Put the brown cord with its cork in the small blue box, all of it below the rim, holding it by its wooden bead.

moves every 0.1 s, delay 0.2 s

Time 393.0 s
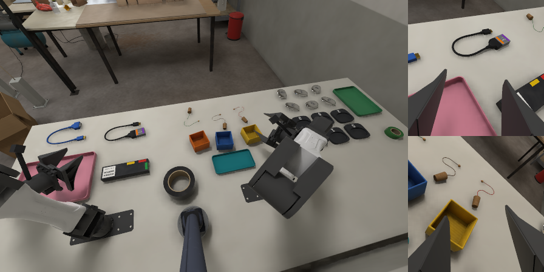C555 R555633360458550576546439565075 L385635325539546580590497457075

hold
R498500502499499497500
R496500505499498492495
R492499511498495484500
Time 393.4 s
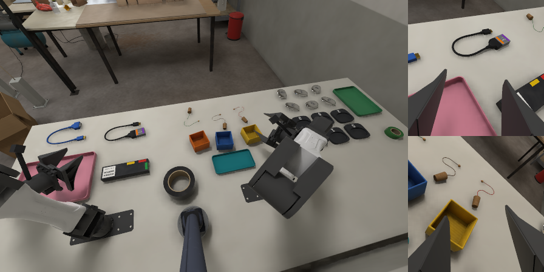C555 R555633360458550576545439565075 L385635325539546580590497457075

R489498517496493477491
R485498524495491470500
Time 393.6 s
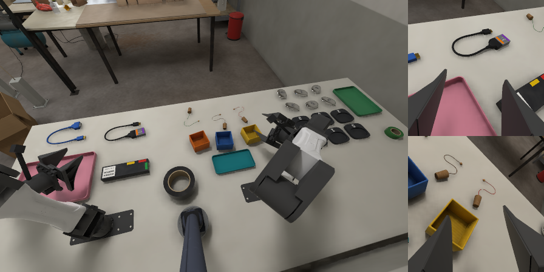C555 R554633361460553574540438567070 L385635325539546580590497457075

R482499529495490466487
R478502532495489465500
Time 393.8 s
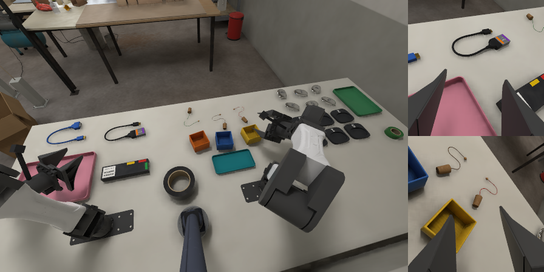C555 R551634364465563570526435572061 L385635325539546580590497457075

R476504534495489465487
R473505536495489465500
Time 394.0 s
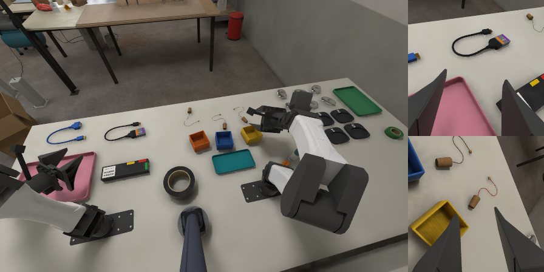C555 R548634369475572564505434575048 L384635325539546580590497457075

R472506536495489465489
R471510535494489465500
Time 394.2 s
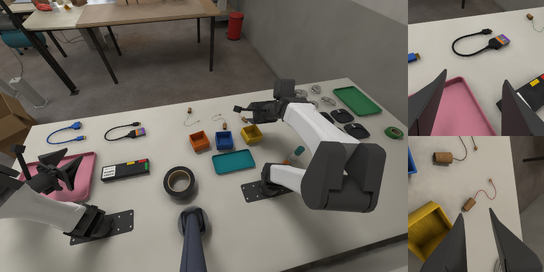C555 R543635375488579560484439577035 L384635325539546580590497457075

R472513534494489466500
R471517533493489466500
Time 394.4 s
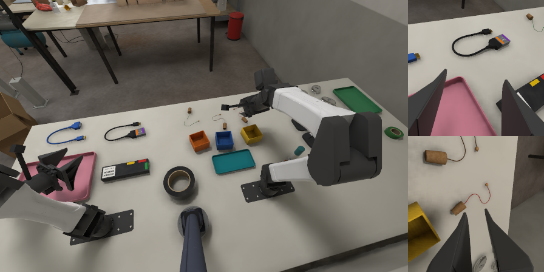C555 R538636382502582557466447577024 L385635325539546580590497457075

R471520533493489466500
R473523530493490469500
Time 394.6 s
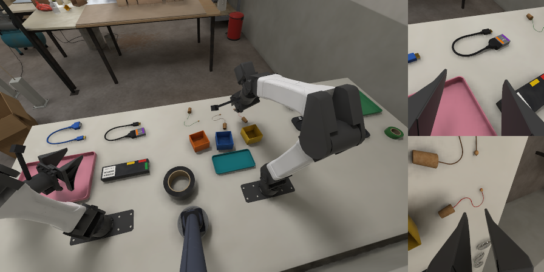C555 R533639388516582555450459576024 L385635325539546580590497457075

R477524525494491472497
R483523519495493478497
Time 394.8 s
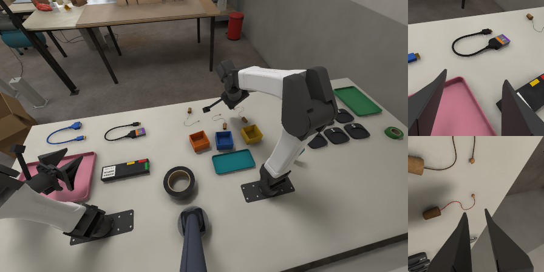C555 R528642395530579553438475574024 L385635325539546580590497457075

R488520514496494484500
R492516509498496489500
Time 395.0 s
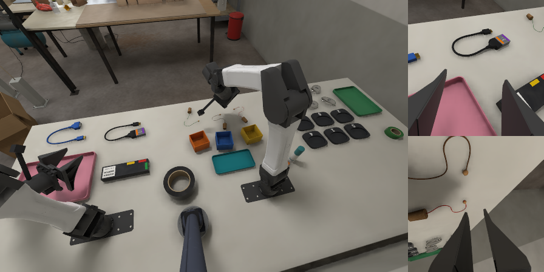C555 R524646399541575552431488571021 L384635325539546580590497457075

R495511506499498494500
R497507504499499497500
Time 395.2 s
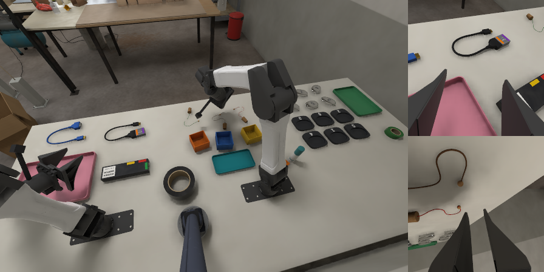C555 R522650402546572552428496569021 L385635325539546580590497457075

hold
hold
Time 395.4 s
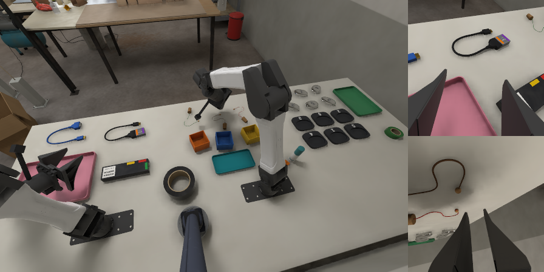C555 R521652402547571552427499568021 L385635325539546580590497457075

hold
R502505490499500497500
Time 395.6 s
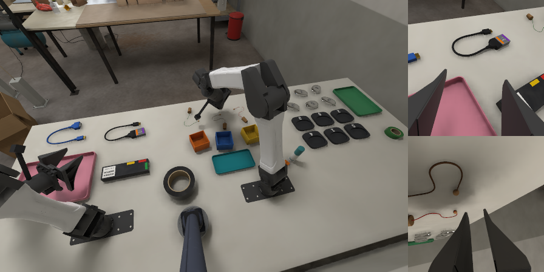C555 R521652403547571552427499568021 L385635325539546580590497457075

R503509482498499496500
R504514481497499496500
R503515488498500498497
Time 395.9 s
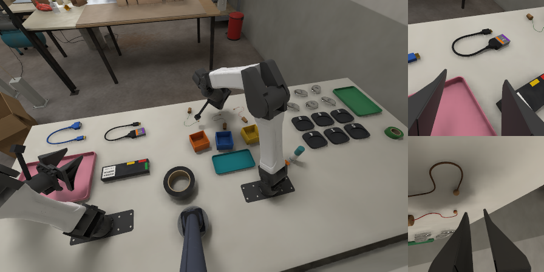C555 R521652402548571552427500568021 L385635325539546580590497457075

R501512497
R500511500
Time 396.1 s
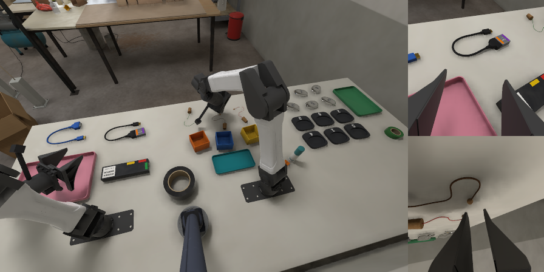C555 R521656398550571550426504567021 L385635325539546580590497457075

hold
R501506499
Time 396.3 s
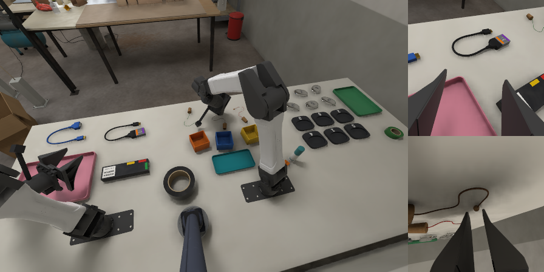C555 R522658397550571550427504568018 L384635325539546580590497457075

hold
hold
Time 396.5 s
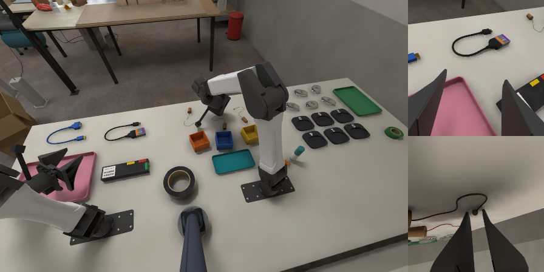C555 R521659397550571550427503568018 L385635325539546580590497457075

hold
hold
R501505498500500499489
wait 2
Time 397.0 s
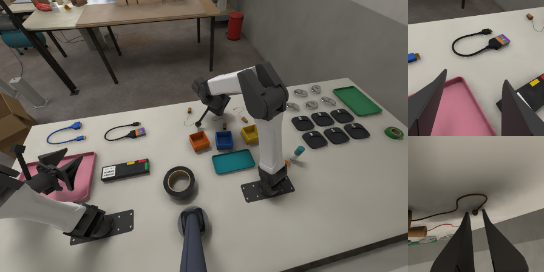C555 R521658397550571550427503568017 L385635325539546580590497457075

hold
R502505497498500499497
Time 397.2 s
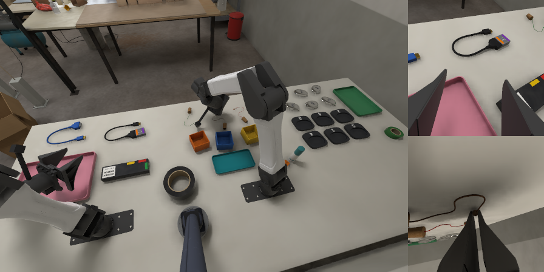C555 R521658398549570551426502568007 L385635325539546580590497457075

hold
hold
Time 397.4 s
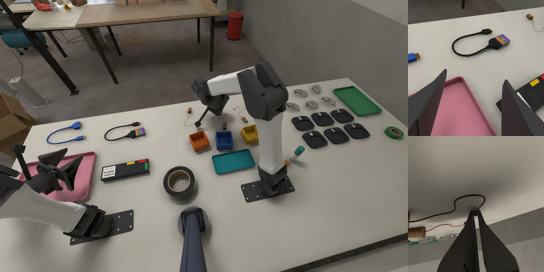C555 R521658398550570551427502568007 L385635325539546580590497457075

R501496494499499498500
R503486490500496498500
R505473483502491497500
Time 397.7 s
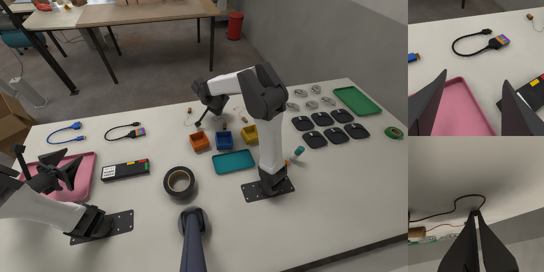C555 R521658398550570551426503568006 L385635325539546580590497457075

R506462477504485496500
R506453471506483496500
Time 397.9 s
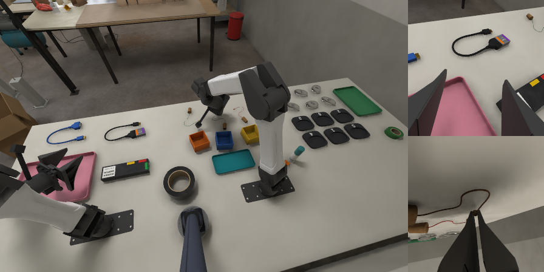C555 R522656396549570552425504566006 L385635325539546580590497457075

R507448467506483497500
R509446466505484497500
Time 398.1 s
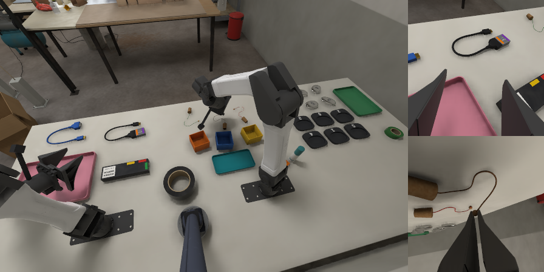C555 R523649391545567559418504557006 L385635325539546580590497457075

R509445467504484497500
R509445472503484498500
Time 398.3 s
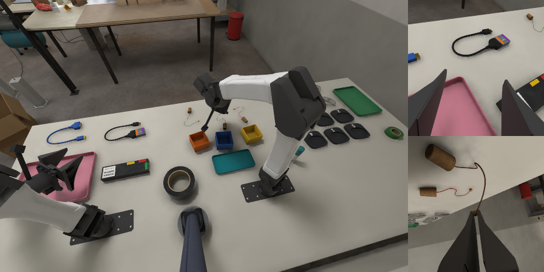C555 R524638385539564567412503548006 L385635325539546580590497457075

R506444477503485498500
R502444481502486499500
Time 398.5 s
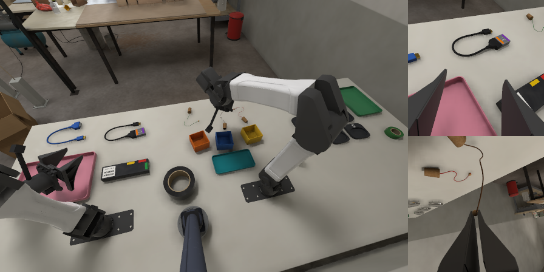C555 R525628379532561572408502539006 L385635325539546580590497457075

R497444482502485500500
R496449478502485501500
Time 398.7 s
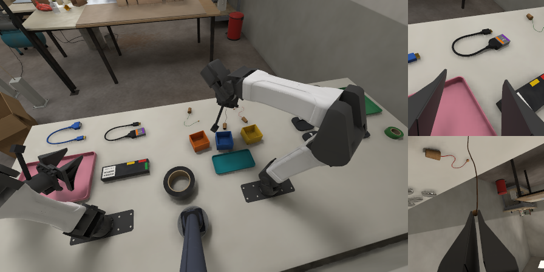C555 R526618376526560576405503530006 L385635325539546580590497457075

R495455473501485501500
R495468469500485501500
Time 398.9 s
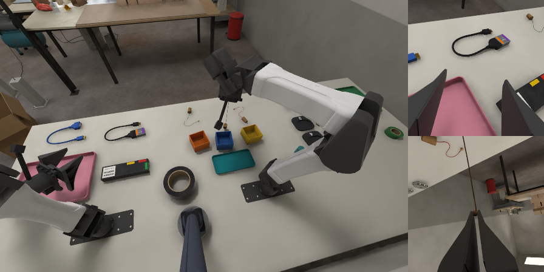C555 R525607373518559579402502521006 L385635325539546580590497457075

R495480468500484500500
R495491466499482500500
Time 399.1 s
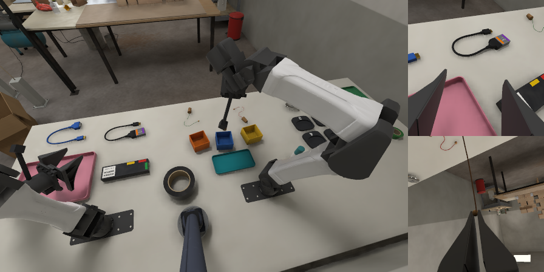C555 R524600368510558581401501511006 L385635325539546580590497457075

R494496466499482500500
R494500471498483500500
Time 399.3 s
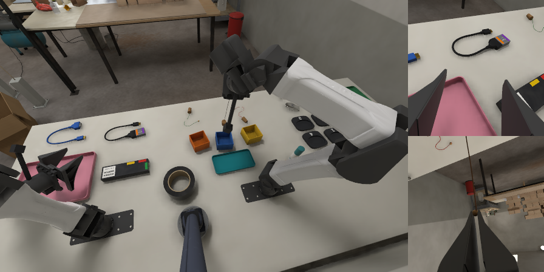C555 R523597362501559581400501501006 L385635325539546580590497457075

R495502478498484500500
R497502485498488500500
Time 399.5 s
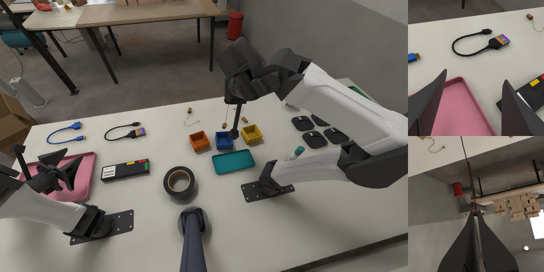C555 R522596355491559580401500489006 L385635325539546580590497457075

R499501489499491499500
R499500494499495499500
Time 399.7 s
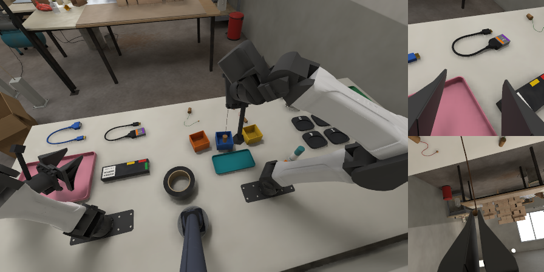C555 R521596352483560578402500479006 L385635325539546580590497457075

hold
hold
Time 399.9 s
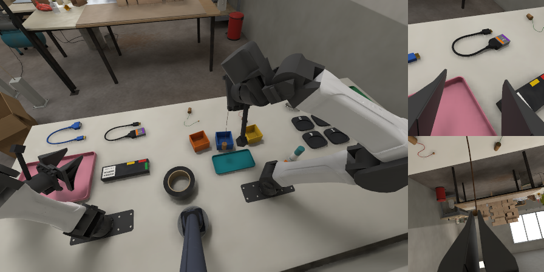C555 R521596350480560577403500475006 L385635325539546580590497457075

hold
hold
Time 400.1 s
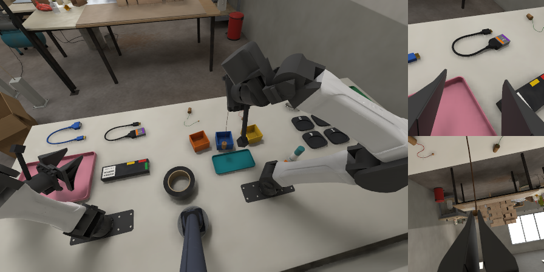C555 R521596350480561577403500474006 L385635325539546580590497457075

hold
hold
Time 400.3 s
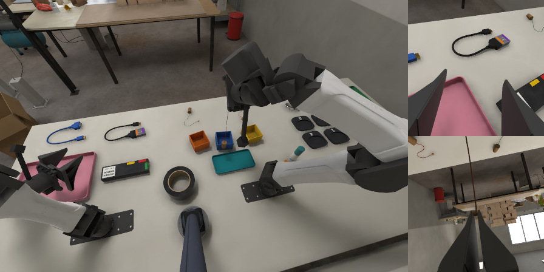C555 R520596350480561577403500474006 L385635325539546580590497457075

hold
hold
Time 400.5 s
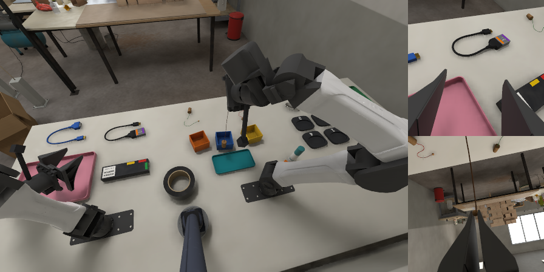C555 R520596350480561577403500474006 L385635325539546580590497457075

hold
hold
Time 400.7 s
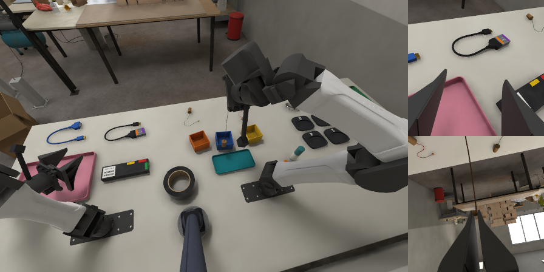C555 R520596350480561577403500474006 L385635325539546580590497457075

hold
hold
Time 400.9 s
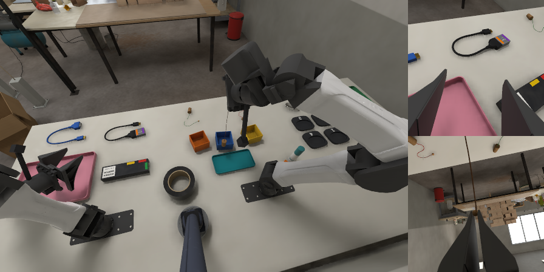C555 R520596350480561577403500474006 L385635325539546580590497457075

hold
hold
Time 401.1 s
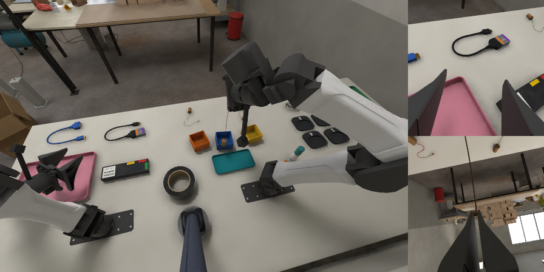C555 R520596350480561577403500474006 L385635325539546580590497457075

hold
hold
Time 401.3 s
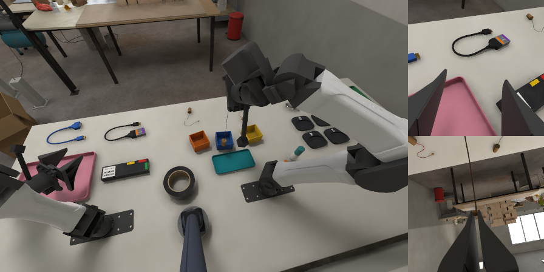C555 R520596350480561577403500474006 L385635325539546580590497457075

hold
hold
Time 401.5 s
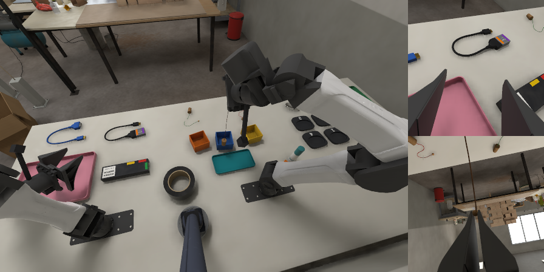C555 R520596350480561577403500474006 L385635325539546580590497457075

hold
hold
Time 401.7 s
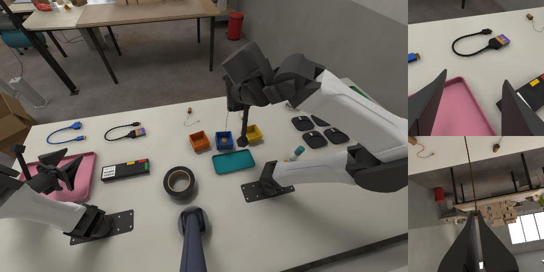C555 R520596350480561577403500474006 L385635325539546580590497457075

hold
hold
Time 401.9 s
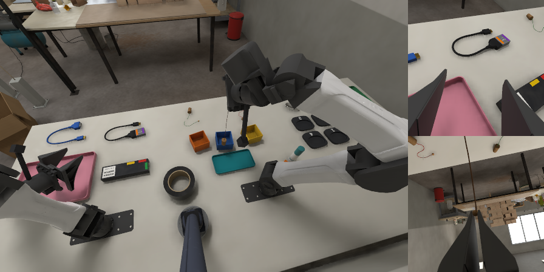C555 R520596350480561577403500474006 L385635325539546580590497457075

hold
hold
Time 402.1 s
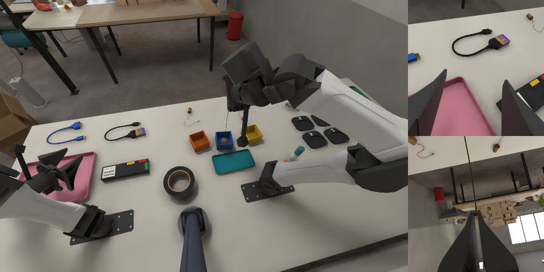C555 R520596350480561577403500474006 L385635325539546580590497457075

hold
R499500502
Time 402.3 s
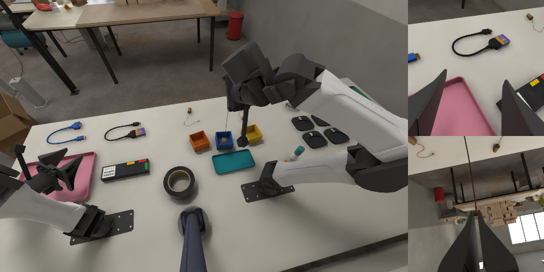C555 R520596350480561577403500474006 L385635325539546580590497457075

R499501506
R498501509
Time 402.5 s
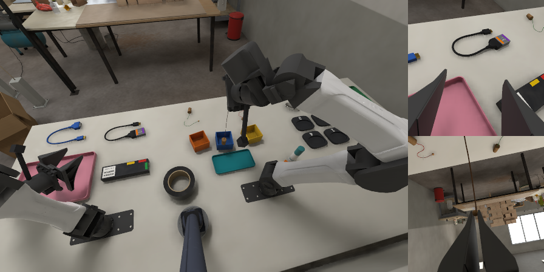C555 R521596350480561577403500474006 L385635325539546580590497457075

R498501510
R498503509
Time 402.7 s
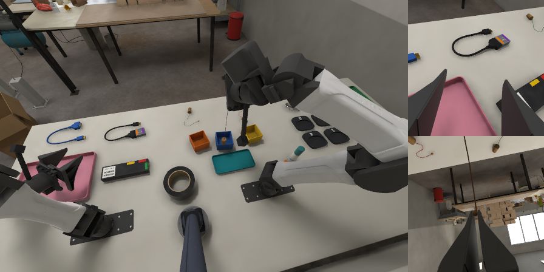C555 R520596351480561576404500474006 L385635325539546580590497457075

R498506509
R498509509
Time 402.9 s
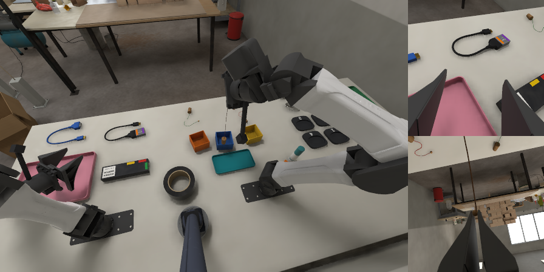C555 R520596353479561577403500474006 L385635325539546580590497457075

R498512508
R498518506
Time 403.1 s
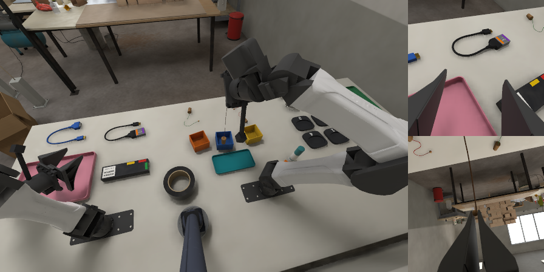C555 R520597355479561577403500474006 L385635325539546580590497457075

R499524504
R500529501
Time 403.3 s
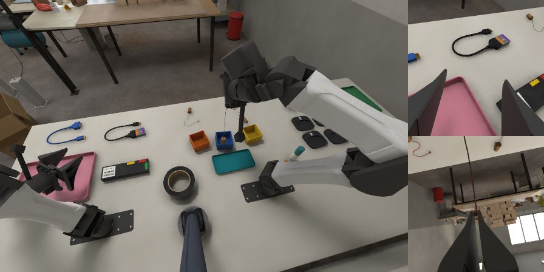C555 R519600356480561577403501474006 L385635325539546580590497457075

R500531500
R504529502
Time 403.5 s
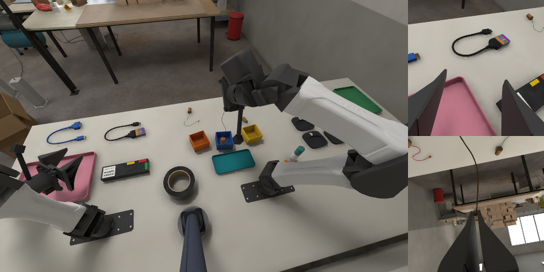C555 R519605357480561576403501474006 L385635325539546580590497457075

R510524506
R519521515
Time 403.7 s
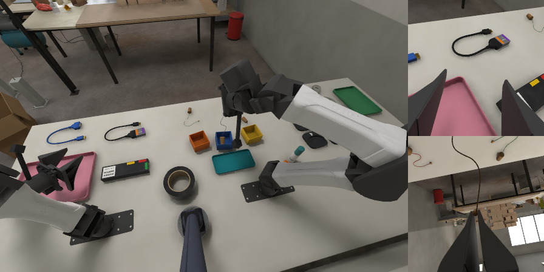C555 R519611357480561576404501474006 L385635325539546580590497457075

R527520524501500501500
R535522532
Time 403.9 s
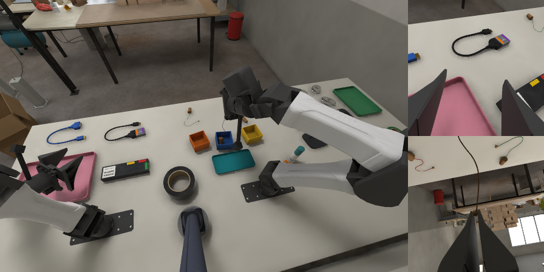C555 R521615358480561576403501474006 L384635325539546580590497457075

R539522535501499501500
R539520537502499500500
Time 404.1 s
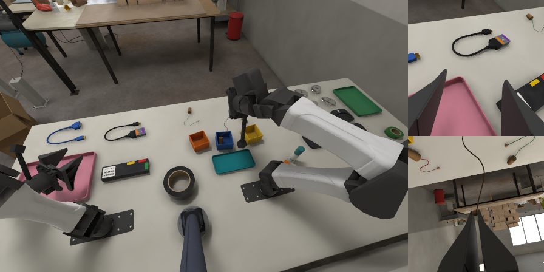C555 R527619363480561577403500475006 L384635325539546580590497457075

R535516535
R523511523501499500500
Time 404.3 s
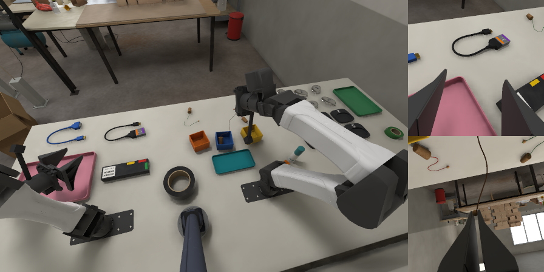C555 R534623370479560577403500474006 L385635325539546580590497457075

R511506510
hold
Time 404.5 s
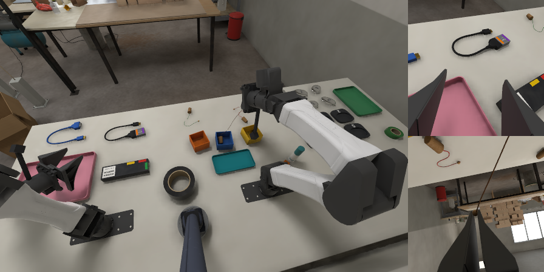C555 R541625377479559578403501474006 L385635325539546580590497457075

hold
hold
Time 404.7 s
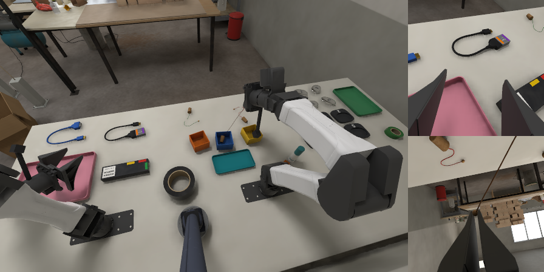C555 R542626378479559578404500474006 L385635325539546580590497457075

hold
hold
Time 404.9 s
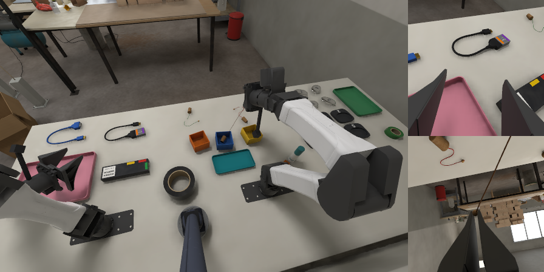C555 R542626378479559578404500474006 L385635325539546580590497457075

hold
R492498492
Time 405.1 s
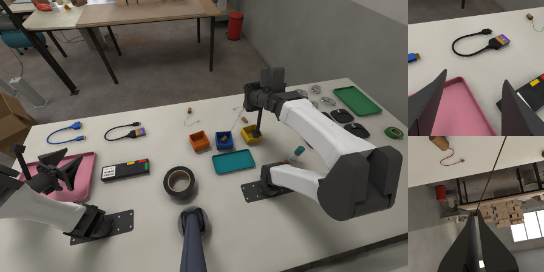C555 R542626378479559578403500474006 L385635325539546580590497457075

R483493483499500500500
R474487471498500500500
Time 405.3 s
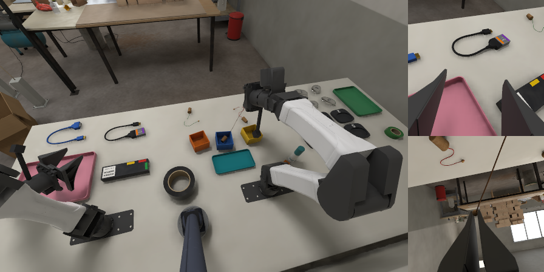C555 R542626378479559578404500474006 L384635325539546580590497457075

R468483464
R463485459
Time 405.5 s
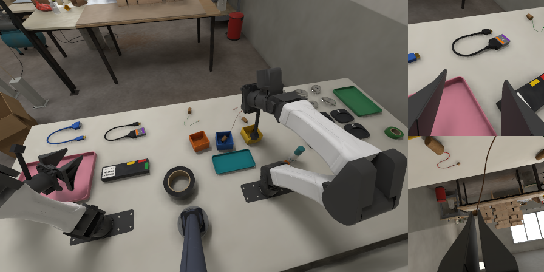C555 R538625374479560577404500473006 L385635325539546580590497457075

R462493457500500499500
R466503460
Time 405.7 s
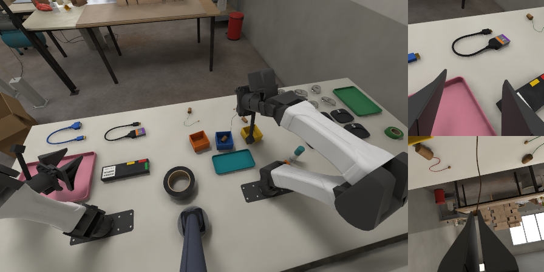C555 R532622367478560577404500473006 L385635325539546580590497457075

R472510465
R481515476500501500500
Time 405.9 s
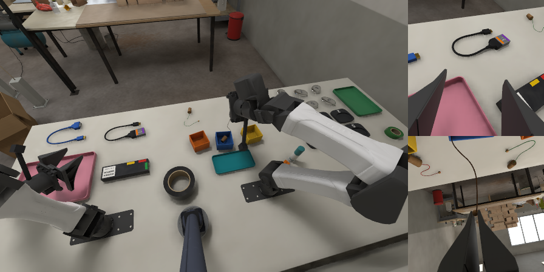C555 R524621358478561576404500472006 L385635325539546580590497457075

R491521485499501500500
R499524493497501499500
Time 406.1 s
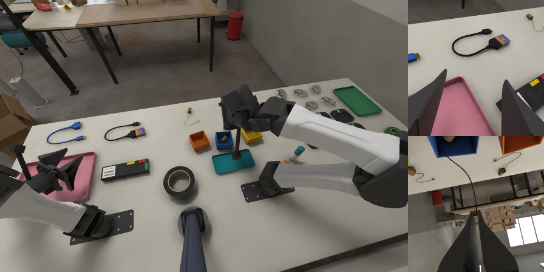C555 R519623352478561576404500472006 L384635325539546580590497457075

R502524498496501498500
R502523501495500498500
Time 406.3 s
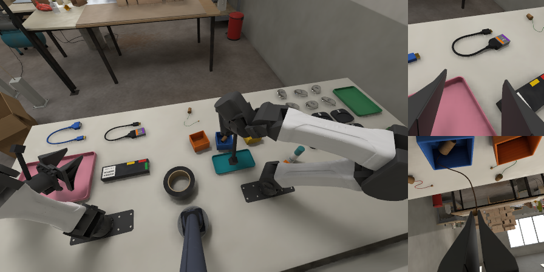C555 R518627350478561576404500473006 L384635325539546580590497457075

R503523502494500499500
R504524503494500499500
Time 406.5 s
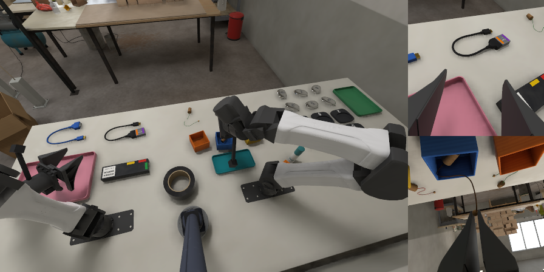C555 R518631350480564574404500473006 L385635325539546580590497457075

R504525505494500498500
R505526506494500498500
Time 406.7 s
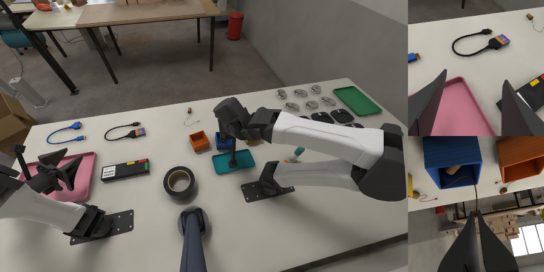C555 R519635350480567572404500474006 L385635325539546580590497457075

R506525506494500498500
R506525506494500499500
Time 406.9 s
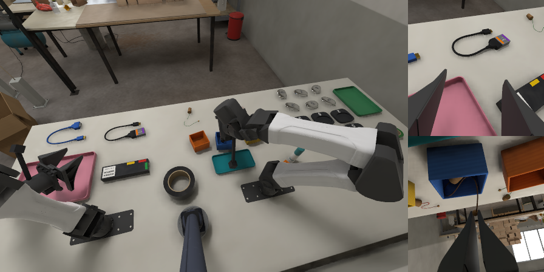C555 R520640351481570569404500474006 L385635325539546580590497457075

R505524505494500499500
R504522504494499498500
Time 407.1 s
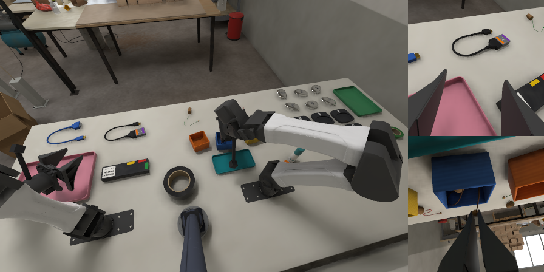C555 R521644352482572567403500474006 L384635325539546580590497457075

R504520503495499498500
R503513503
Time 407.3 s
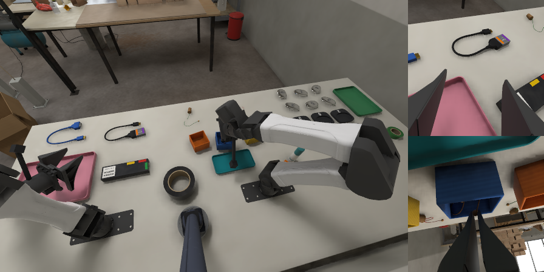C555 R522649353483575564403500474006 L385635325539546580590497457075

R502507501
hold
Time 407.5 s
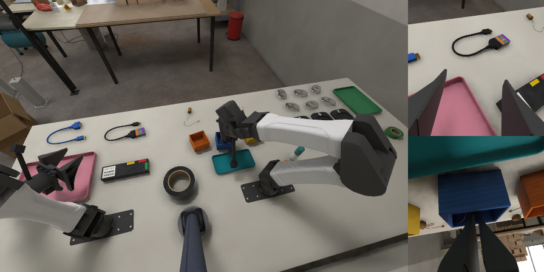C555 R522652354483577562404500474006 L385635325539546580590497457075

hold
hold
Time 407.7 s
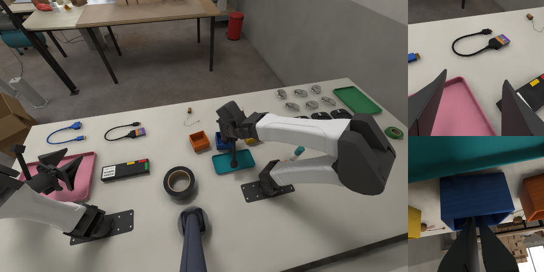C555 R522652354483577561404500473006 L384635325539546580590497457075

hold
hold
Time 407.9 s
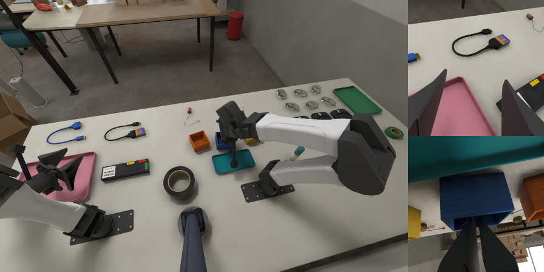C555 R522652354483577561404500474006 L385635325539546580590497457075

R500502500499500500509
hold
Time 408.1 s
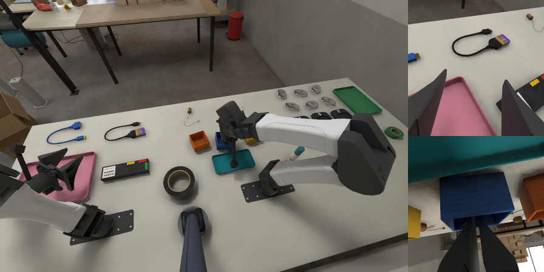C555 R522652354483577561404500474006 L385635325539546580590497457075

hold
R500499500
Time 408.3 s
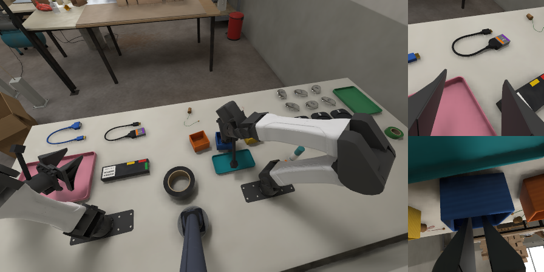C555 R522653354484578561404500474015 L385635325539546580590497457075

R500497500
R500489500501500500500
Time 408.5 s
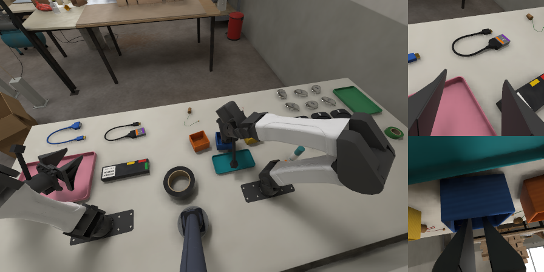C555 R522653354484578561404500474015 L385635325539546580590497457075

R499477500502500501511
R502466500505500502500
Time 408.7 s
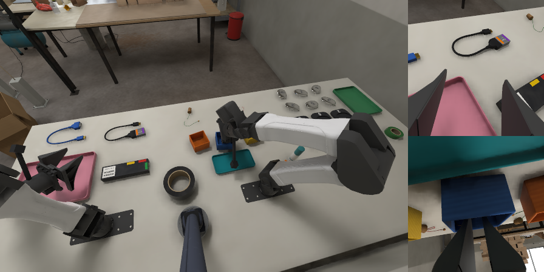C555 R523653354484578561404501473015 L385635325539546580590497457075

R507460498508500503533
R519462496510500503500
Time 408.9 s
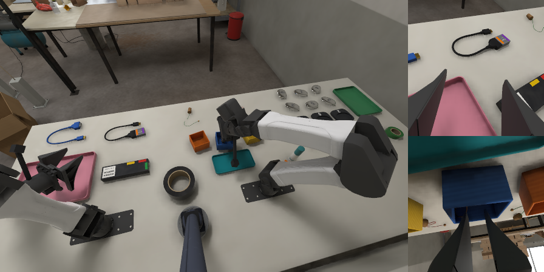C555 R523648354483577562404500474026 L385635325539546580590497457075

R532468494511500503526
R537477495511500502500
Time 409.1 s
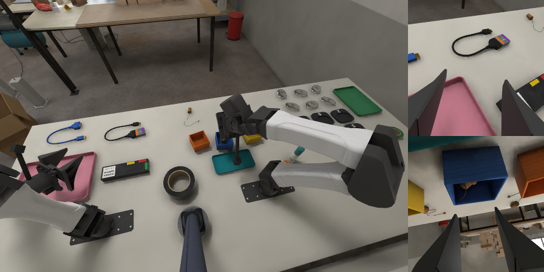C555 R524640354482573566404500474055 L384635325539546580590497457075

R536488496510500502500
R525497496506500500500
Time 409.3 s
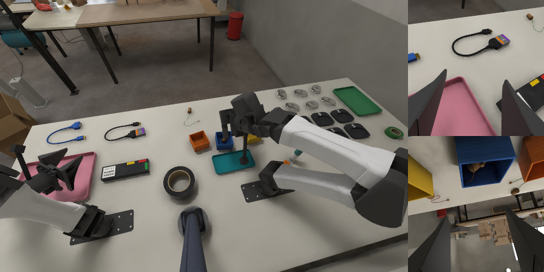C555 R530634353480567572404499473075 L384635325539546580590497457075

R513502496
hold
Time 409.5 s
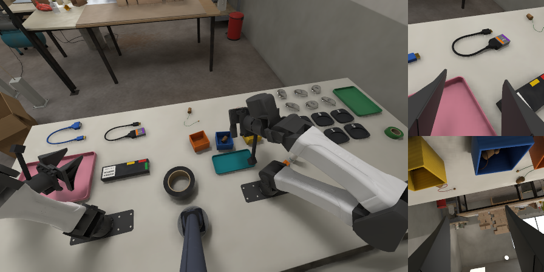C555 R537632353479561576404500474075 L385635325539546580590497457075

hold
hold
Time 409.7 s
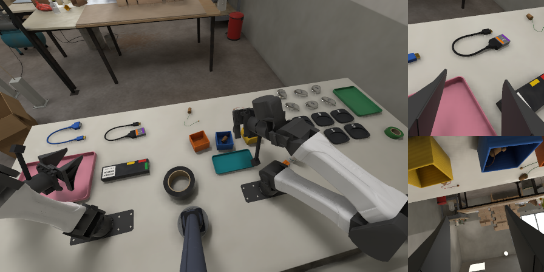C555 R538632352479561577403500474075 L385635325539546580590497457075

hold
hold
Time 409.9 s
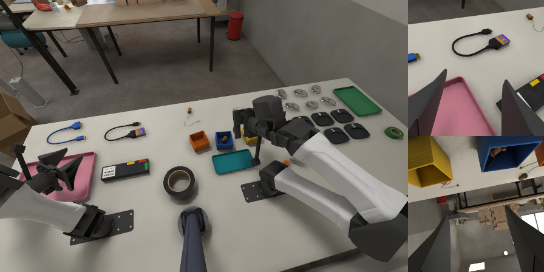C555 R538632352479560577403500474075 L385635325539546580590497457075

hold
hold
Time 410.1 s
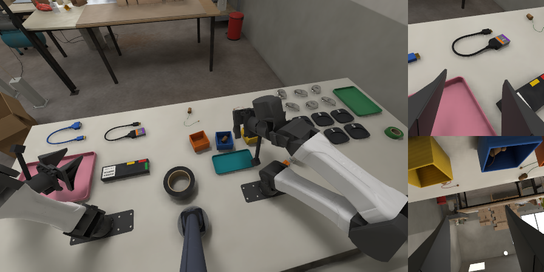C555 R538632352479560577403500474075 L385635325539546580590497457075

hold
hold
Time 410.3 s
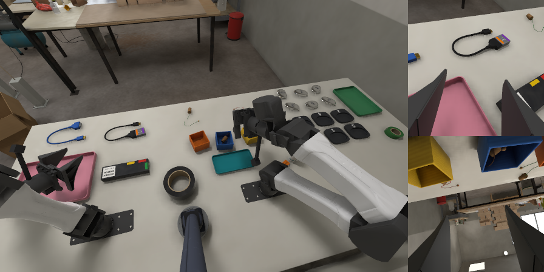C555 R538632352479560577403500474075 L385635325539546580590497457075

hold
hold
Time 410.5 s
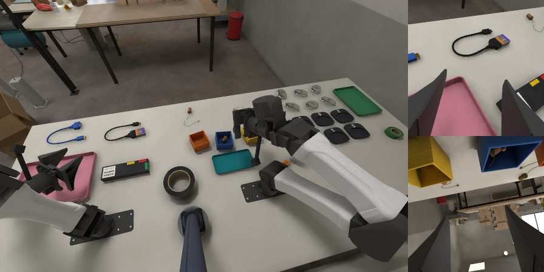C555 R538632352479560577403500474075 L385635325539546580590497457075

hold
hold
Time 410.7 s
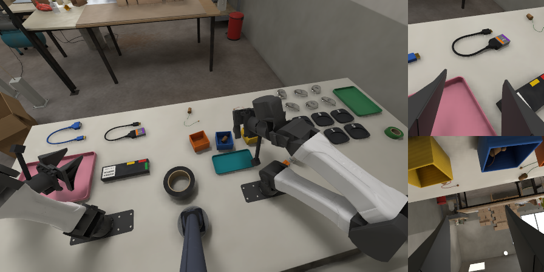C555 R538632352479560577403500474075 L385635325539546580590497457075

hold
hold
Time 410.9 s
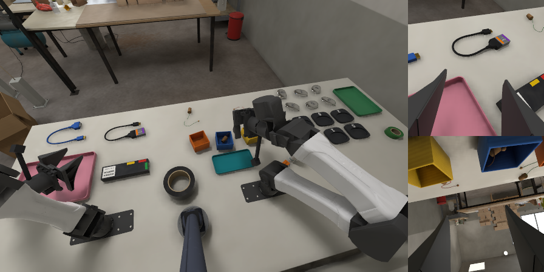C555 R538632352479560577403500474075 L385635325539546580590497457075

done
